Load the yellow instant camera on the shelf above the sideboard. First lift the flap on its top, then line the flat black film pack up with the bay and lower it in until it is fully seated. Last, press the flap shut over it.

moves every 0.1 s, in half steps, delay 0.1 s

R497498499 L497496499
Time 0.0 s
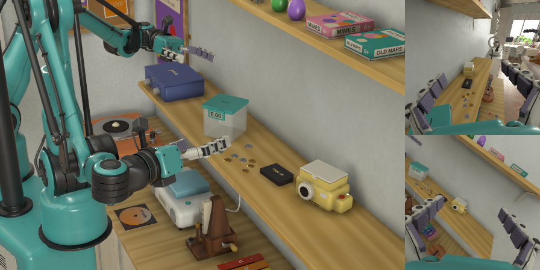C527 R503653544568507573570463439116e422588569 L499662694569507428431477432116e399607669

R497502499e500506500 L497502499
R497516499e500520500 L497516499e501522502
R497536499e500538500 L497536499e502540503
R497552499e503550494 L497552499e503554505
R497562499e506554490 L497562499e506560506
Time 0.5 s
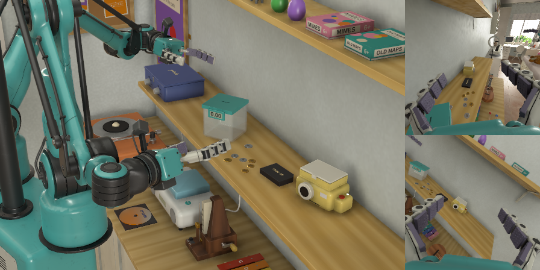C527 R503657544567507573570463439116e422593568 L499666694569507428431477432116e399612669

R496560498e506554490 L497560499e505560504
R496554498e502554496 L497554499e502556503
R496538498e494554513 L496538498e498550497
R497520499e492538514 L496520498e498534497
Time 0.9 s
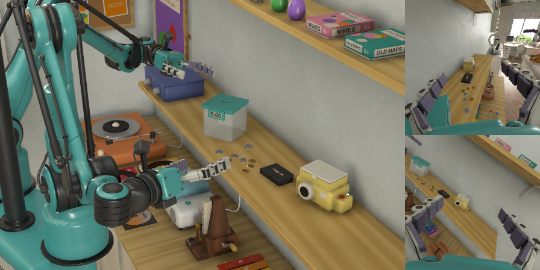C527 R503667544568507573570463439116e423602567 L499676694569507428431477432116e399622670

hold
hold
hold
hold
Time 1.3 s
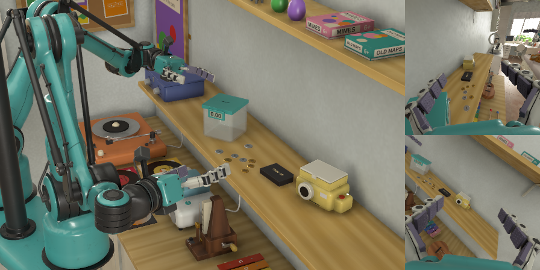C527 R503669544567507573570463439116e422605569 L499678694569507428431477432116e398623669

hold
R498500501499500498500 L501498497
R510508513493500495500 L513502486505500501500
R527516531485500490500 L532510468512502505500
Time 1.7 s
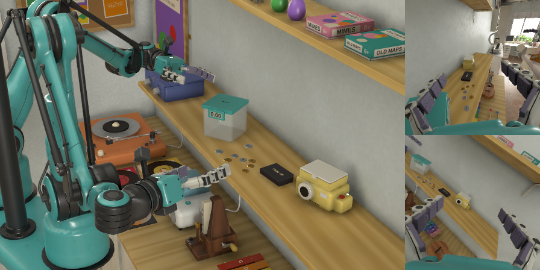C527 R503669544568507573570462439116e422605569 L499678694569507428431477432116e399623669

R551530553474500483500 L559518446518504508500
R570542570465498479500 L582524425525504511500
R581550580457498474500 L595528416530504513500
R584552586455498473460 L599528411531504514500
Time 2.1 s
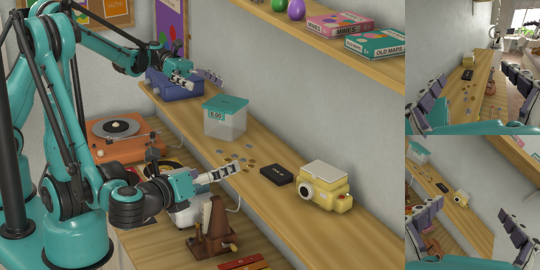C527 R512674553568512573566447447116e421605568 L509682685567518428430481431116e403623664

R584550586454498471460 L599528411531506514500
R582550587454498471460 L597526412530506513500
R582550587454498471460 L598528414530506513500
R583550588454496471460 L598528414530506513500
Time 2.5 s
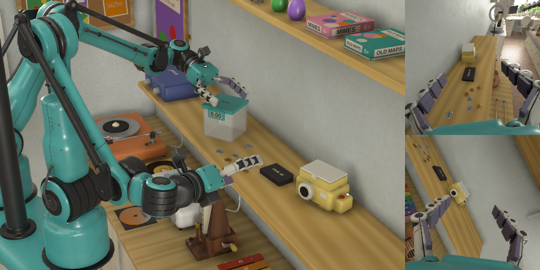C527 R527683568569519570556425465069e424604563 L527687670562536430429488431116e410624657

R585550587454496471470 L600528413530506513500
R585550587454494471500 L597528412530506513500
R585550587455494473500 L597530412529508514500
R583550588456494475500 L595530413528508512500
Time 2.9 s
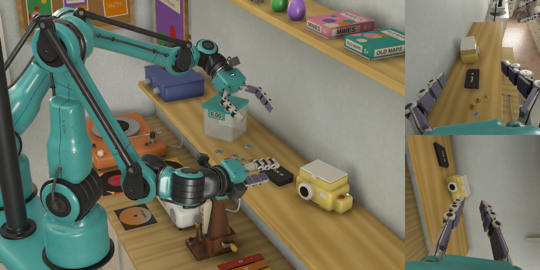C527 R542693583571525566543411488036e436605559 L544692656555552435427494432116e419628651

R583550588458494476500 L595534413525508511500
R582550587461494476500 L592536415524506509500
R573544576468494481500 L579538425519504510500
R561538562478496485500 L564534438515502505500
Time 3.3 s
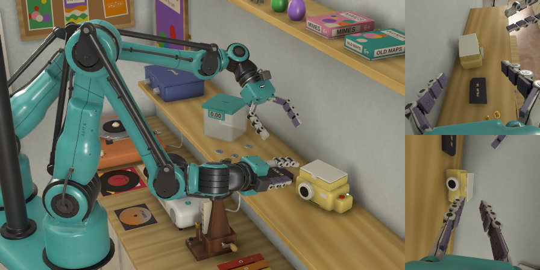C527 R557702597573530562530405511036e452608561 L560699641548565441423499436116e431638646

R544526544487496489500 L541528456509502504500
R527518531 L523520471
R514508517 L509510483
hold
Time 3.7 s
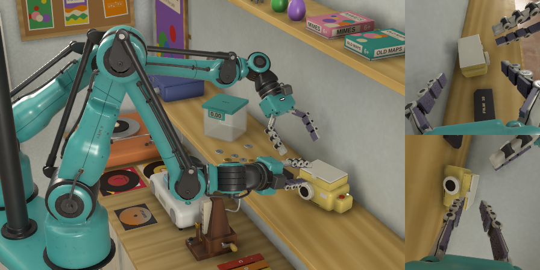C527 R565707605573531561524405519036e460611563 L568704634545570444423500437116e436644644

hold
hold
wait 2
R496494500 L496496500
R495492499 L494494501
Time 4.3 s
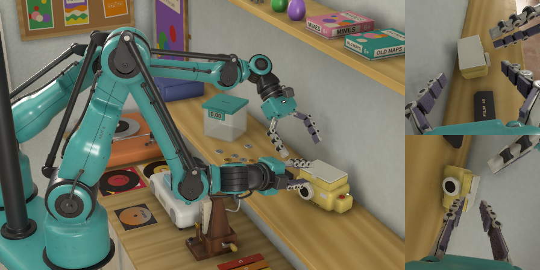C527 R565707605573531561524405519036e461612563 L569704633546570444423500437116e436644643

hold
R495492499
hold
L496496500
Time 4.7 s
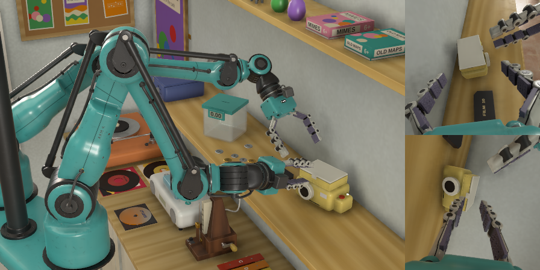C527 R565707605573531561524405519036e460611563 L568704633546570444423500437116e436644643

hold
L495496499500500500470
R502502503499502498500 L504508491
R508506507 L517522481
R513512511 L527536471
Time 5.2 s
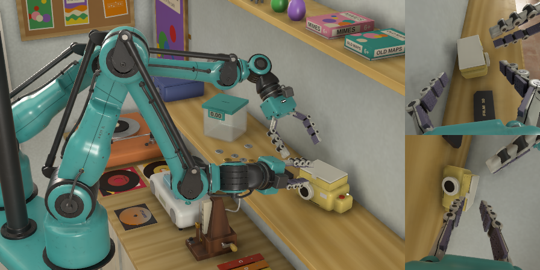C527 R565707605573531561524405520036e461612563 L569705633546570444423500437091e437645643

R513512511 L531544466
R511512512 L527540466
R509508511 L518530471
R509504511 L510518481
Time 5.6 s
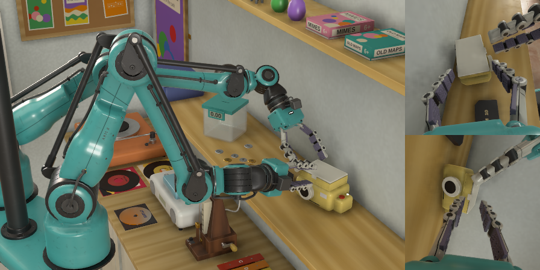C527 R568710607574531560524405520036e465614565 L575712627545570444423500437086e441652641

R508502509 L503510489499500498483
R508500509 L500504496
R508500509
R508498509 L497500499
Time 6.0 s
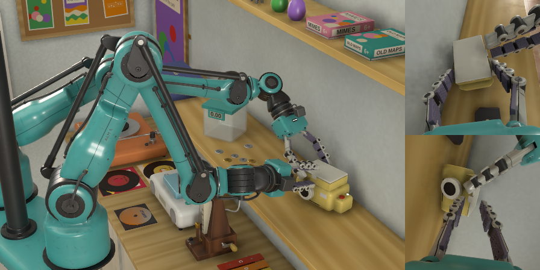C527 R570711609574531560524405520036e467615565 L576715625546569444423500437071e442653641

R508496509 L497504499
R507496508 L497508499
R507496508 L499514498
R506496506 L499516498
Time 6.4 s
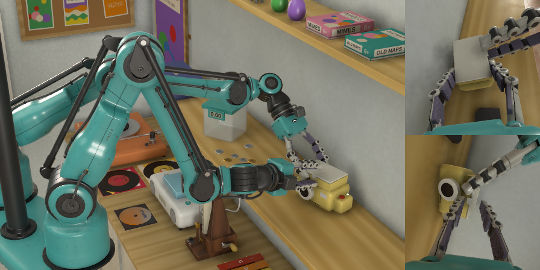C527 R572711610574531560523405520036e468615566 L576715625546569444423500437072e442654641

L500520496
R505494504
R505492504 L501520495
R505486504
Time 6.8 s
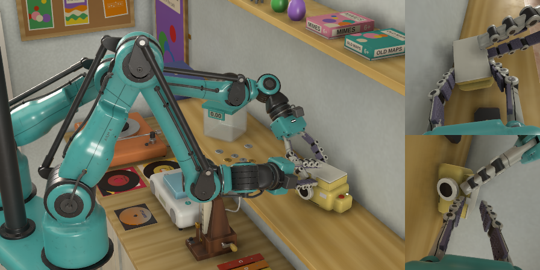C527 R572710611574531560524405520037e468615566 L575715626547568444423500436072e442654641

R505480504
R505478504
R505476504
R505478504
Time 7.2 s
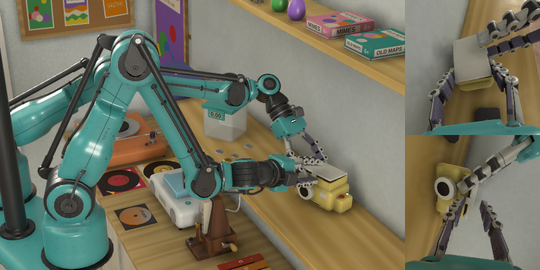C527 R572708611573532560524405521037e465614566 L576715626547568444423500436072e443654641

R506482506
hold
hold
hold
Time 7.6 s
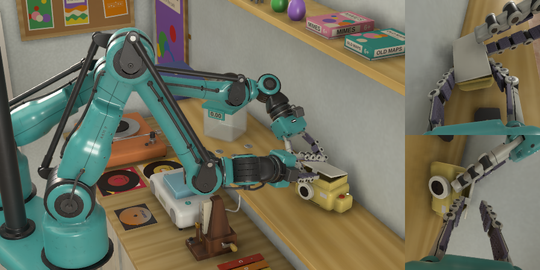C527 R573706611574531560524405520036e464613566 L576715626547568444423500436072e443654641

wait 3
R502498499
hold
hold
R502498499
hold
hold
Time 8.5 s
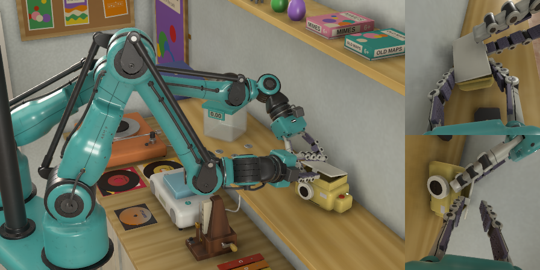C527 R573706611574531560523405520036e464613566 L576715626547568444423500436072e443654641

R503484501 L500508496504502502515
R504470502 L500498496
R508460507499500503500 L498494497
R510456510498500504500 L496492498
R514454517498500504500 L488484507
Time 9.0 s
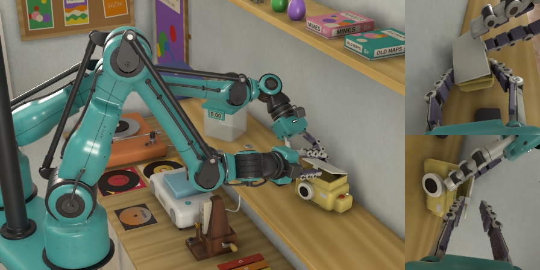C527 R575702612573532560525405520036e459611565 L576715625546569444423500436088e442654641

R518454524498500504500 L481476515
R527458531496500505500 L475466526
R536464535494500506500 L471458530
R541472534492500507500 L469454534
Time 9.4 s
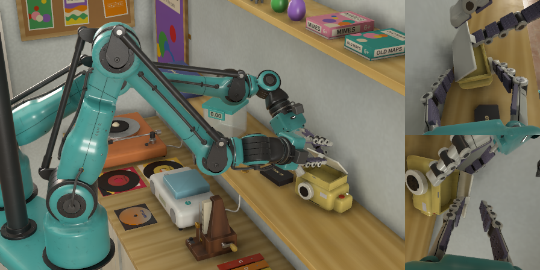C527 R579695616572535559528407522036e455609566 L574711628546569444423500436088e440650642

R541478534493500508500 L469454534
R533486529493500508500 L473460529
R527490526494500506500 L478468522
R517494518496500505500 L483476514
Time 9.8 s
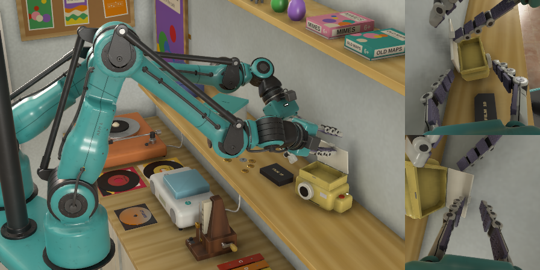C527 R586692621570542558532409526036e457610568 L569705633546569444423500436087e436644644

L485482511
R486492492497500502500 L477480520
R460488479491496501500 L463476533
R429488474475488496500 L439468554
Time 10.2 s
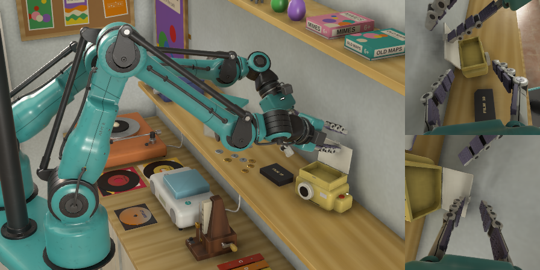C527 R588692622569544557534410528036e455610568 L567702636546570444423500437087e434641645

R409494483458476492500 L418462570
R413510509444466486500 L403460581
R428524535436458481540 L400460587
R443538553435454480540 L403462588
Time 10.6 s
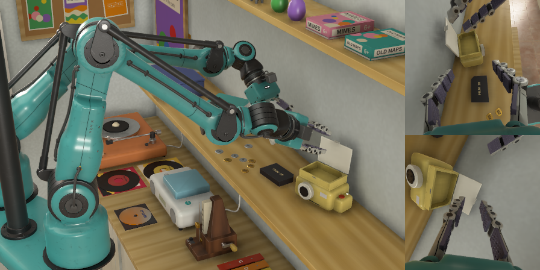C527 R574692621564554554524419553036e445607566 L554696647546569445423500436087e424631648

R446544563436450481540 L408466585
R440544564437450483540 L417468573
R431540560437448483540 L426472561
R428534555437448483526 L444478544
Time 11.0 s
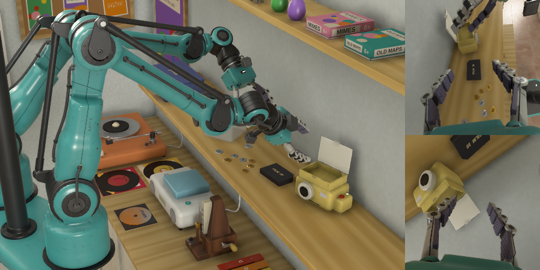C527 R565700631556567549496443582083e444607569 L539691661546569444423500436087e414624651

R431530553437448483500 L460484530
R440532553437448483500 L478490517
R451538551440448484500
R466550545451456487500
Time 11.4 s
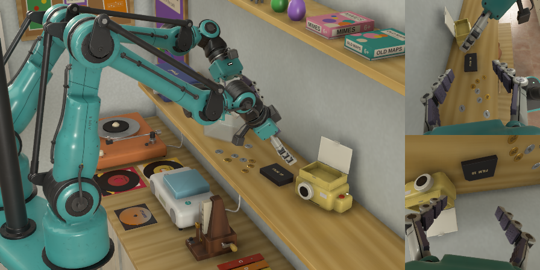C527 R555706640551577538465478591106e443607572 L533689666546569444423500436087e412623652

R480556534463468491500
R492552523479482496500
R498540513490492499500
R500522504497496499500
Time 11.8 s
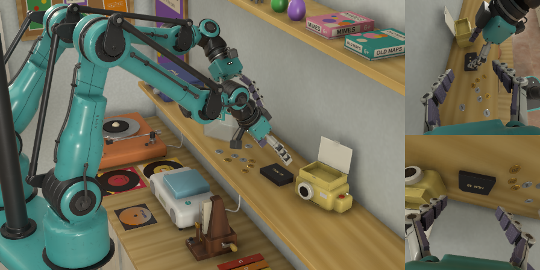C527 R552715646549582530448499585106e449609577 L533689666546569444423500437087e412623652

R498508501
hold
hold
L496498500
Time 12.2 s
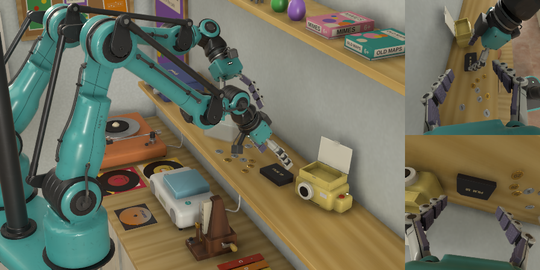C527 R552718646549582530447500585106e450609578 L533689666546569444423500437087e412623652

hold
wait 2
R496494500
R494494501
hold
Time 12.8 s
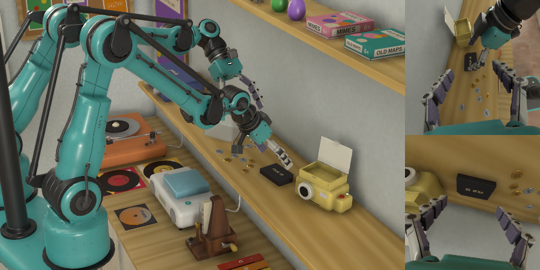C527 R552717646549582530447500585106e450609578 L533689666546569444423500437087e412623652

hold
hold
R503514501500500500496
R507532505
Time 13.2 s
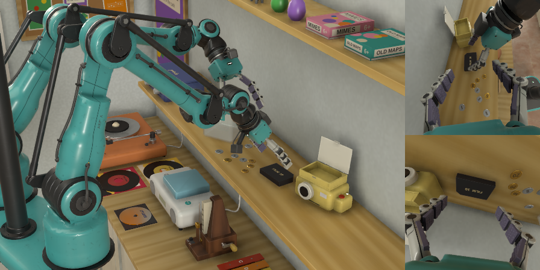C527 R552718646549582530447500585104e450609578 L533689666546569444423500437087e412623652

R513546506
R514546508
R511538507
R506528506
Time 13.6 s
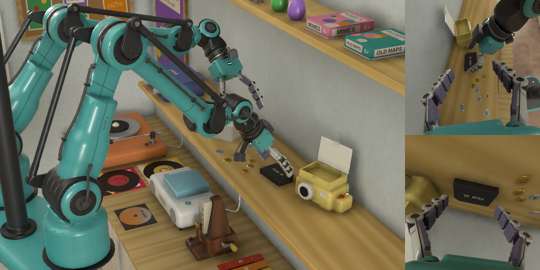C527 R555726648549582530447500585102e456613582 L533689666546569444423500437087e412623652

R502516503
R498506501
hold
hold
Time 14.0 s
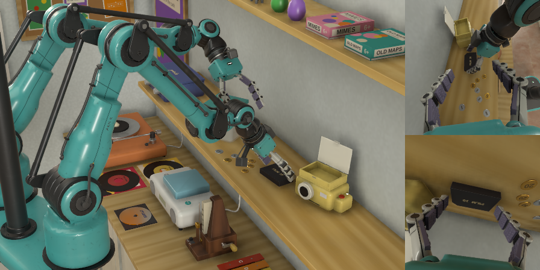C527 R555728648548582530447500585102e459614584 L533689666546569444423500437087e412623652

R497498499500500500485
hold
hold
hold
hold
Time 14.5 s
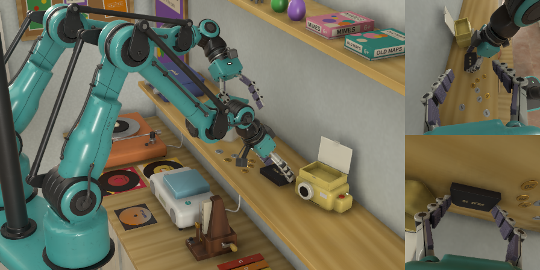C527 R555729648548582530447500585091e459614584 L533689666546569444423500437087e412623652

hold
R497496502499500498495
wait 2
R497496499
hold
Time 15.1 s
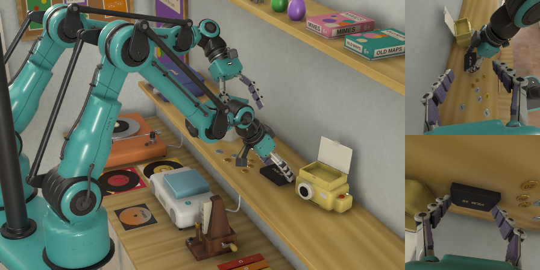C527 R555729648549582530447500585091e459614584 L533689666546569444423500437087e412623652

hold
R497482499
R498466497
R502440492500498500500
R507420484502496499500
R518400467501492497500
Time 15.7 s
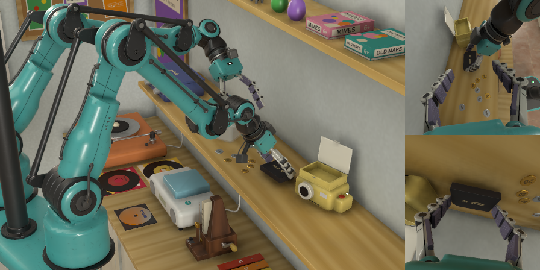C527 R556723648548582530447500585091e454611581 L533689666546569444423500437087e412623652

R528392449500490496500
R542402425500488496500
R553422407501488495500
R570446397501490495500
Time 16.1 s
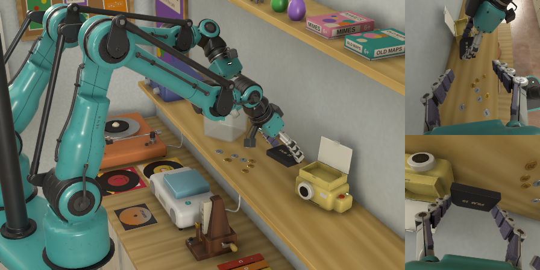C527 R561706639547582533442501581091e448608573 L533689666546569444423500437087e412623652

R581466400500490493500
R583482415499492491500
R572494436501494490500
R553504460501496490500
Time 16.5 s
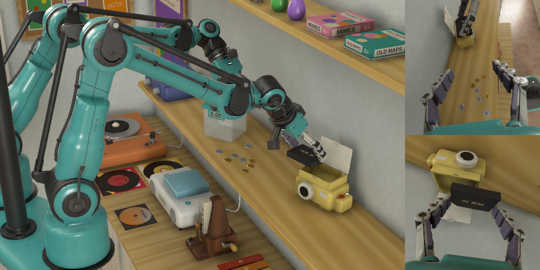C527 R575701623548580537437502577091e453609570 L533689666546569444423500437087e412623652

R532510479501498490500
R514508492
hold
R497498499
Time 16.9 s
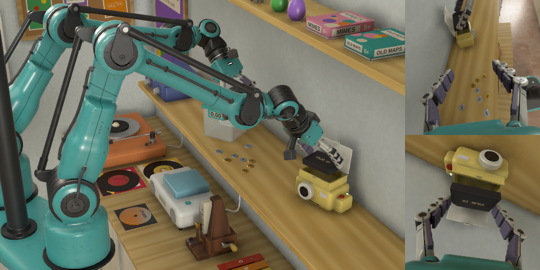C527 R581703619551577538436505577091e456610570 L533689666546569444423500437087e412623652

hold
hold
R497498499
R498502501
R498508501501498497500
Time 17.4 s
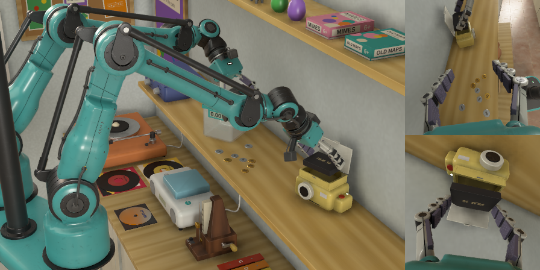C527 R581704619551577538436505577091e456610570 L533689666546569444423500437087e412623652

R499510503
R498510501
R498508501
R497508499
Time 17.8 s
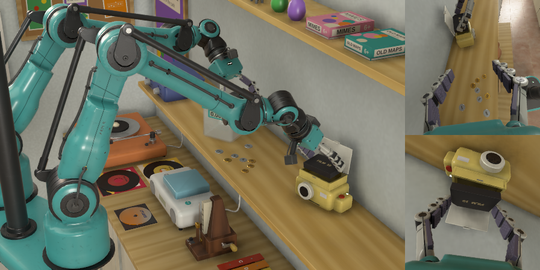C527 R581706620552576539435505576091e458611570 L533689666546569444423500437087e412623652

R497508499
R495506499
R491502501
R488500500499500503500
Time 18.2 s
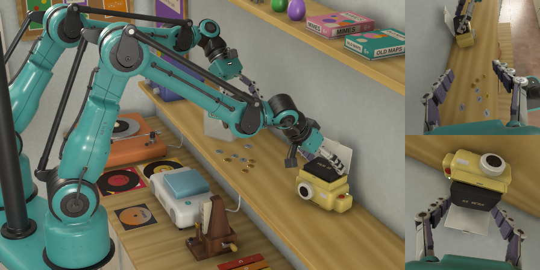C527 R581708619552576539435506576091e459611570 L533689666546569444423500437087e412623652

R489502502500500507500
R496504500500500512500
R500508500499500514500
R503508501499500514500
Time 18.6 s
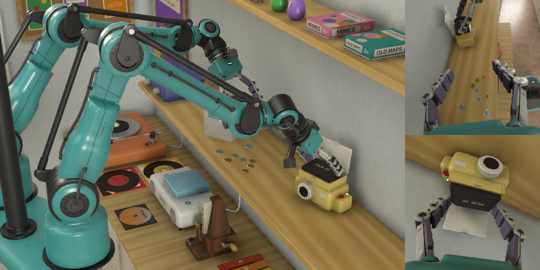C527 R581709620549579538435503576091e460612571 L533689666546569444423500437087e412623652

R500510500
R498508501
R496496500500500500500
hold
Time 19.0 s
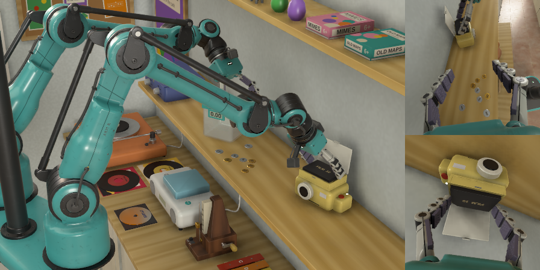C527 R581710619545581538435500576091e462613571 L533689666546569444423500437087e412623652

hold
hold
hold
hold
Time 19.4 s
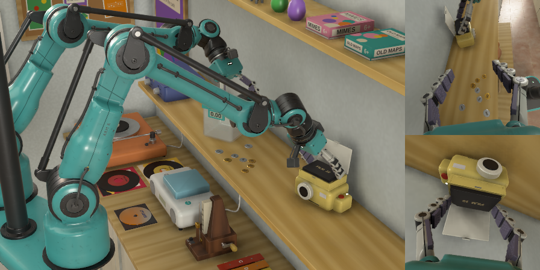C527 R581710620545581538435500576091e462613571 L533689666546569444423500437087e412623652

hold
R497496499500500500510
R497496499500500500509
hold
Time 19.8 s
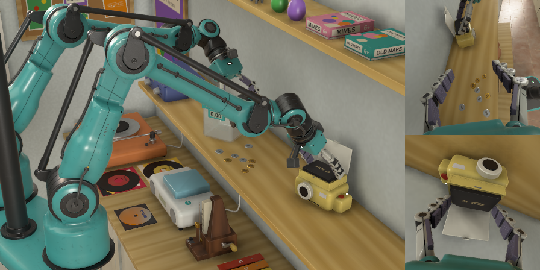C527 R581710620545581538435500576093e462613571 L533689666546569444423500437087e412623652

hold
R496494500
R496492500
R496486500
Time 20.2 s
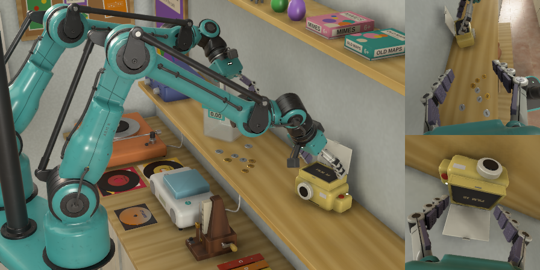C527 R581710619544581538435500576100e462613571 L533689666546569444423500437087e412623652

R495474499
R492462498
R491456496
R492454498
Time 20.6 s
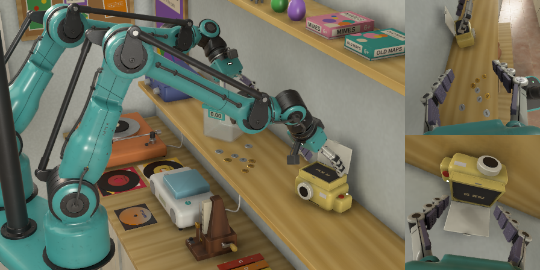C527 R581706619544581538435500576100e459611570 L533689666546569444423500437087e412623652

R495466499
hold
hold
hold
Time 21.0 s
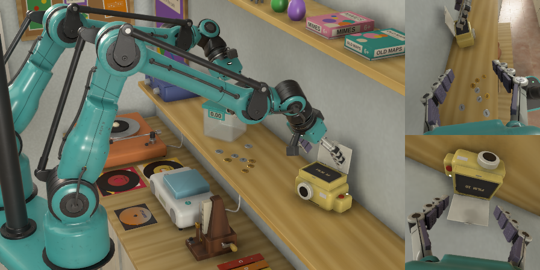C527 R580702619544581538435500576100e457611570 L533689666546569444423500437087e412623652

hold
hold
hold
R493486500499500498460 L514512485500500500509
R492476498501500497460 L534528467
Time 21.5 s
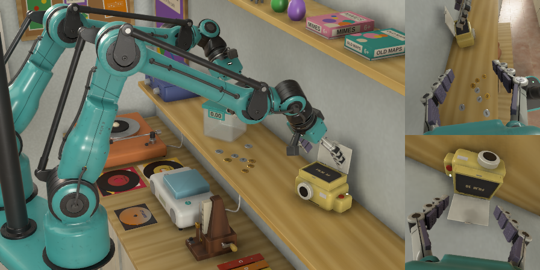C527 R580701619545581538435500576100e457610570 L534689666546569444423500437087e412623652

R489464497501500497460 L555546448
R490460499502500496500 L564554438
R493458504504500495460 L568558433500498500500
R496458514507500492460 L570560432
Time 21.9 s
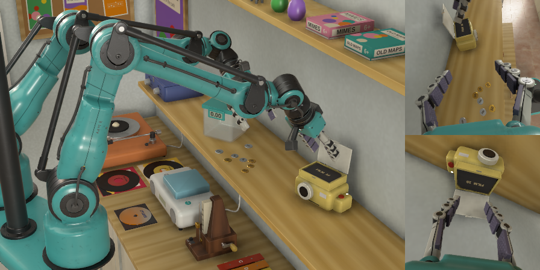C527 R579696619546580539435500576046e453609569 L544698657545570444423500437096e420628650

R500456523510500490466 L569560431
R504456530511500487500 L567562432
R510464533509500488500 L567564432
R514472536507500492500 L567564432
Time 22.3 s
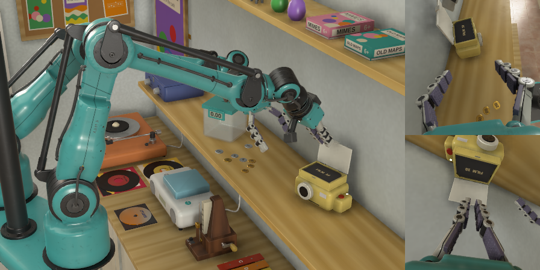C527 R580689623551575543435500576012e451608568 L556709645546570444423499436096e429637648

R518480540506500494500 L565566433501498497500
R519486542 L562566435
R522496543502500496500 L549556444
R522506538 L535542457
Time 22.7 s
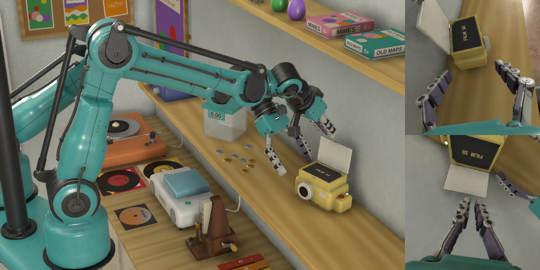C527 R584687630553573545435500576012e454609570 L568721634546569445423500436096e438647644

R516518528 L520526475
R507524517 L510514485500500500485
R500524504
R494518497
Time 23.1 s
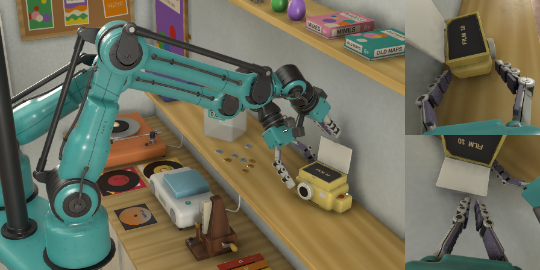C527 R587692634553572545435500576012e458611572 L571725630546569445424500436096e441652643

R484506488
R474496478
R461492465498500501500
R457498453496500505500 L497496499500500500496
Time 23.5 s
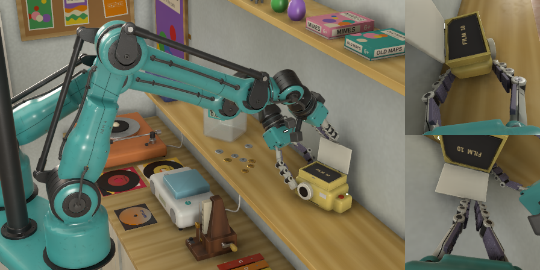C527 R584693631553572545435501576012e455610571 L571725630546569445423500436085e441652643

R457510446493500508500
R463524443491500512500
R469536442487500514500
R473544444486500515500
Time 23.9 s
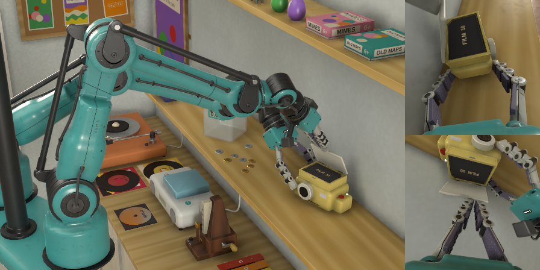C527 R578696622549577541435500576010e452609569 L571725630546569445424500436085e441652643

R478548453486500515500
R481550463487500514500
R485540478491500512500
R492530491
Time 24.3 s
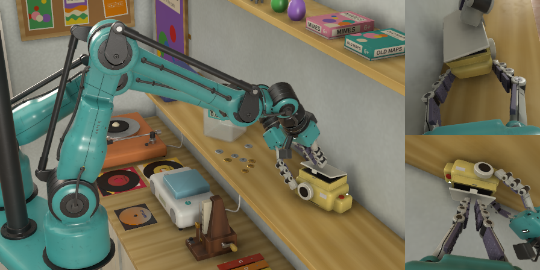C527 R575705614542583536435500576012e454609568 L571725630546569445423500436084e441652643

R495518499
R497512502
R497510502
R499510503
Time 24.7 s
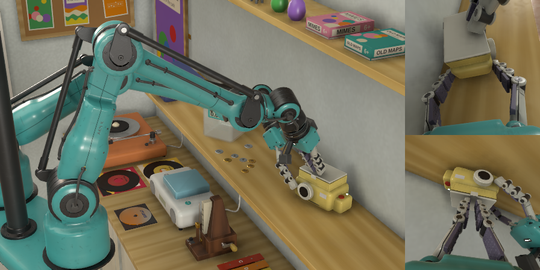C527 R575707614541584535435500576012e456610569 L571725630546569445424500436085e441652643

R499510503
R500512504500500500500
hold
hold
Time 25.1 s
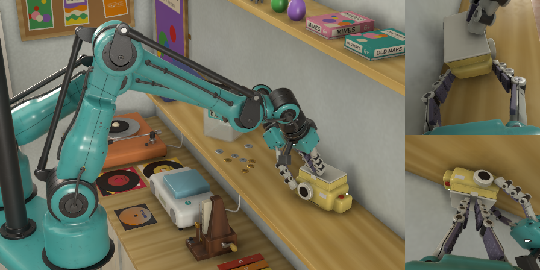C527 R575707614542584535435500576012e456610569 L571725630546569445424500435084e441652643

hold
R499506503 L496496500500500500515
R499498503
R499482503
R496462500500500500540
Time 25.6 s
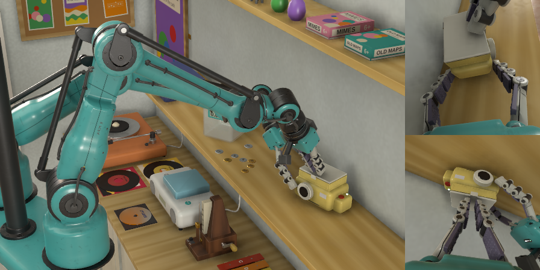C527 R575707614541584535435500576012e456610569 L571725630546569445424500435100e441652643

R481440488500500500540 L493492504
R461424472500500500540 L489484509
R447414459500500500540 L477470520
R440410456502500499540 L466456529
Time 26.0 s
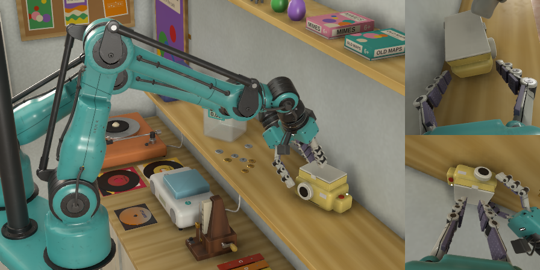C527 R571697611541584535435500576052e447607566 L570724632546569445424500436100e440650643

R444416458502500499540 L452446530
R451426463500500500540 L444446523
R462444471500500500536 L445454513
R475460480 L455466505
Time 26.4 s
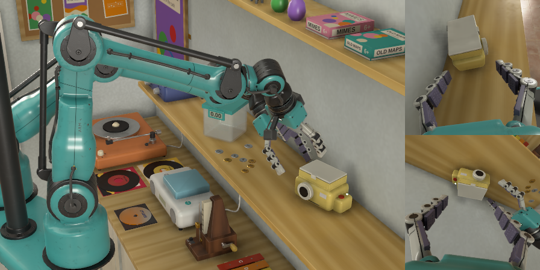C527 R563684604541584535435500576116e434605563 L562715636547569445424500435100e434641644

R485476490 L471480503
R493488495 L487490501
hold
hold
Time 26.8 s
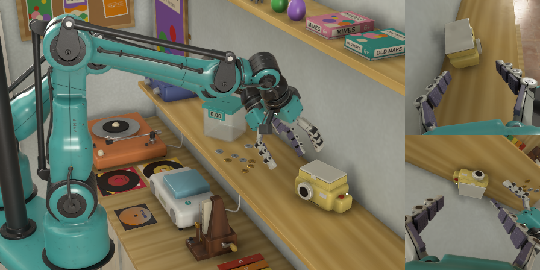C527 R561682603541584535435500576116e432605563 L559713636546569445424500435100e431638644

hold
hold
hold
hold
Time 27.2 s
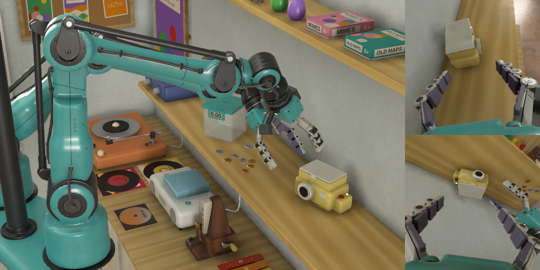C527 R561682603541584535435500576116e432605563 L559713636546569445424500435100e431638644

hold
hold
hold
hold
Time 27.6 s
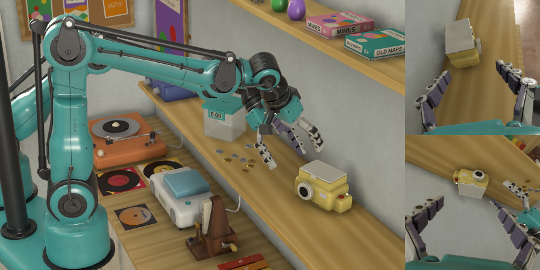C527 R561682603541584535435500576116e432605563 L559713636546569445424500435100e431638644

hold
hold
R496496500
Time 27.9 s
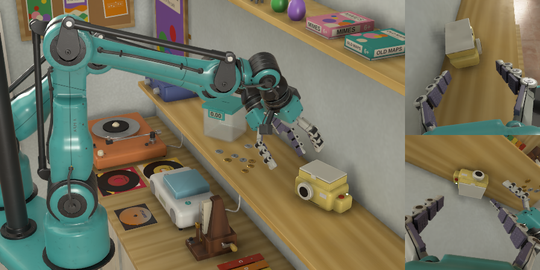C527 R561682603541584535435500576116e432605563 L559713636546569445424500435100e431638644

done
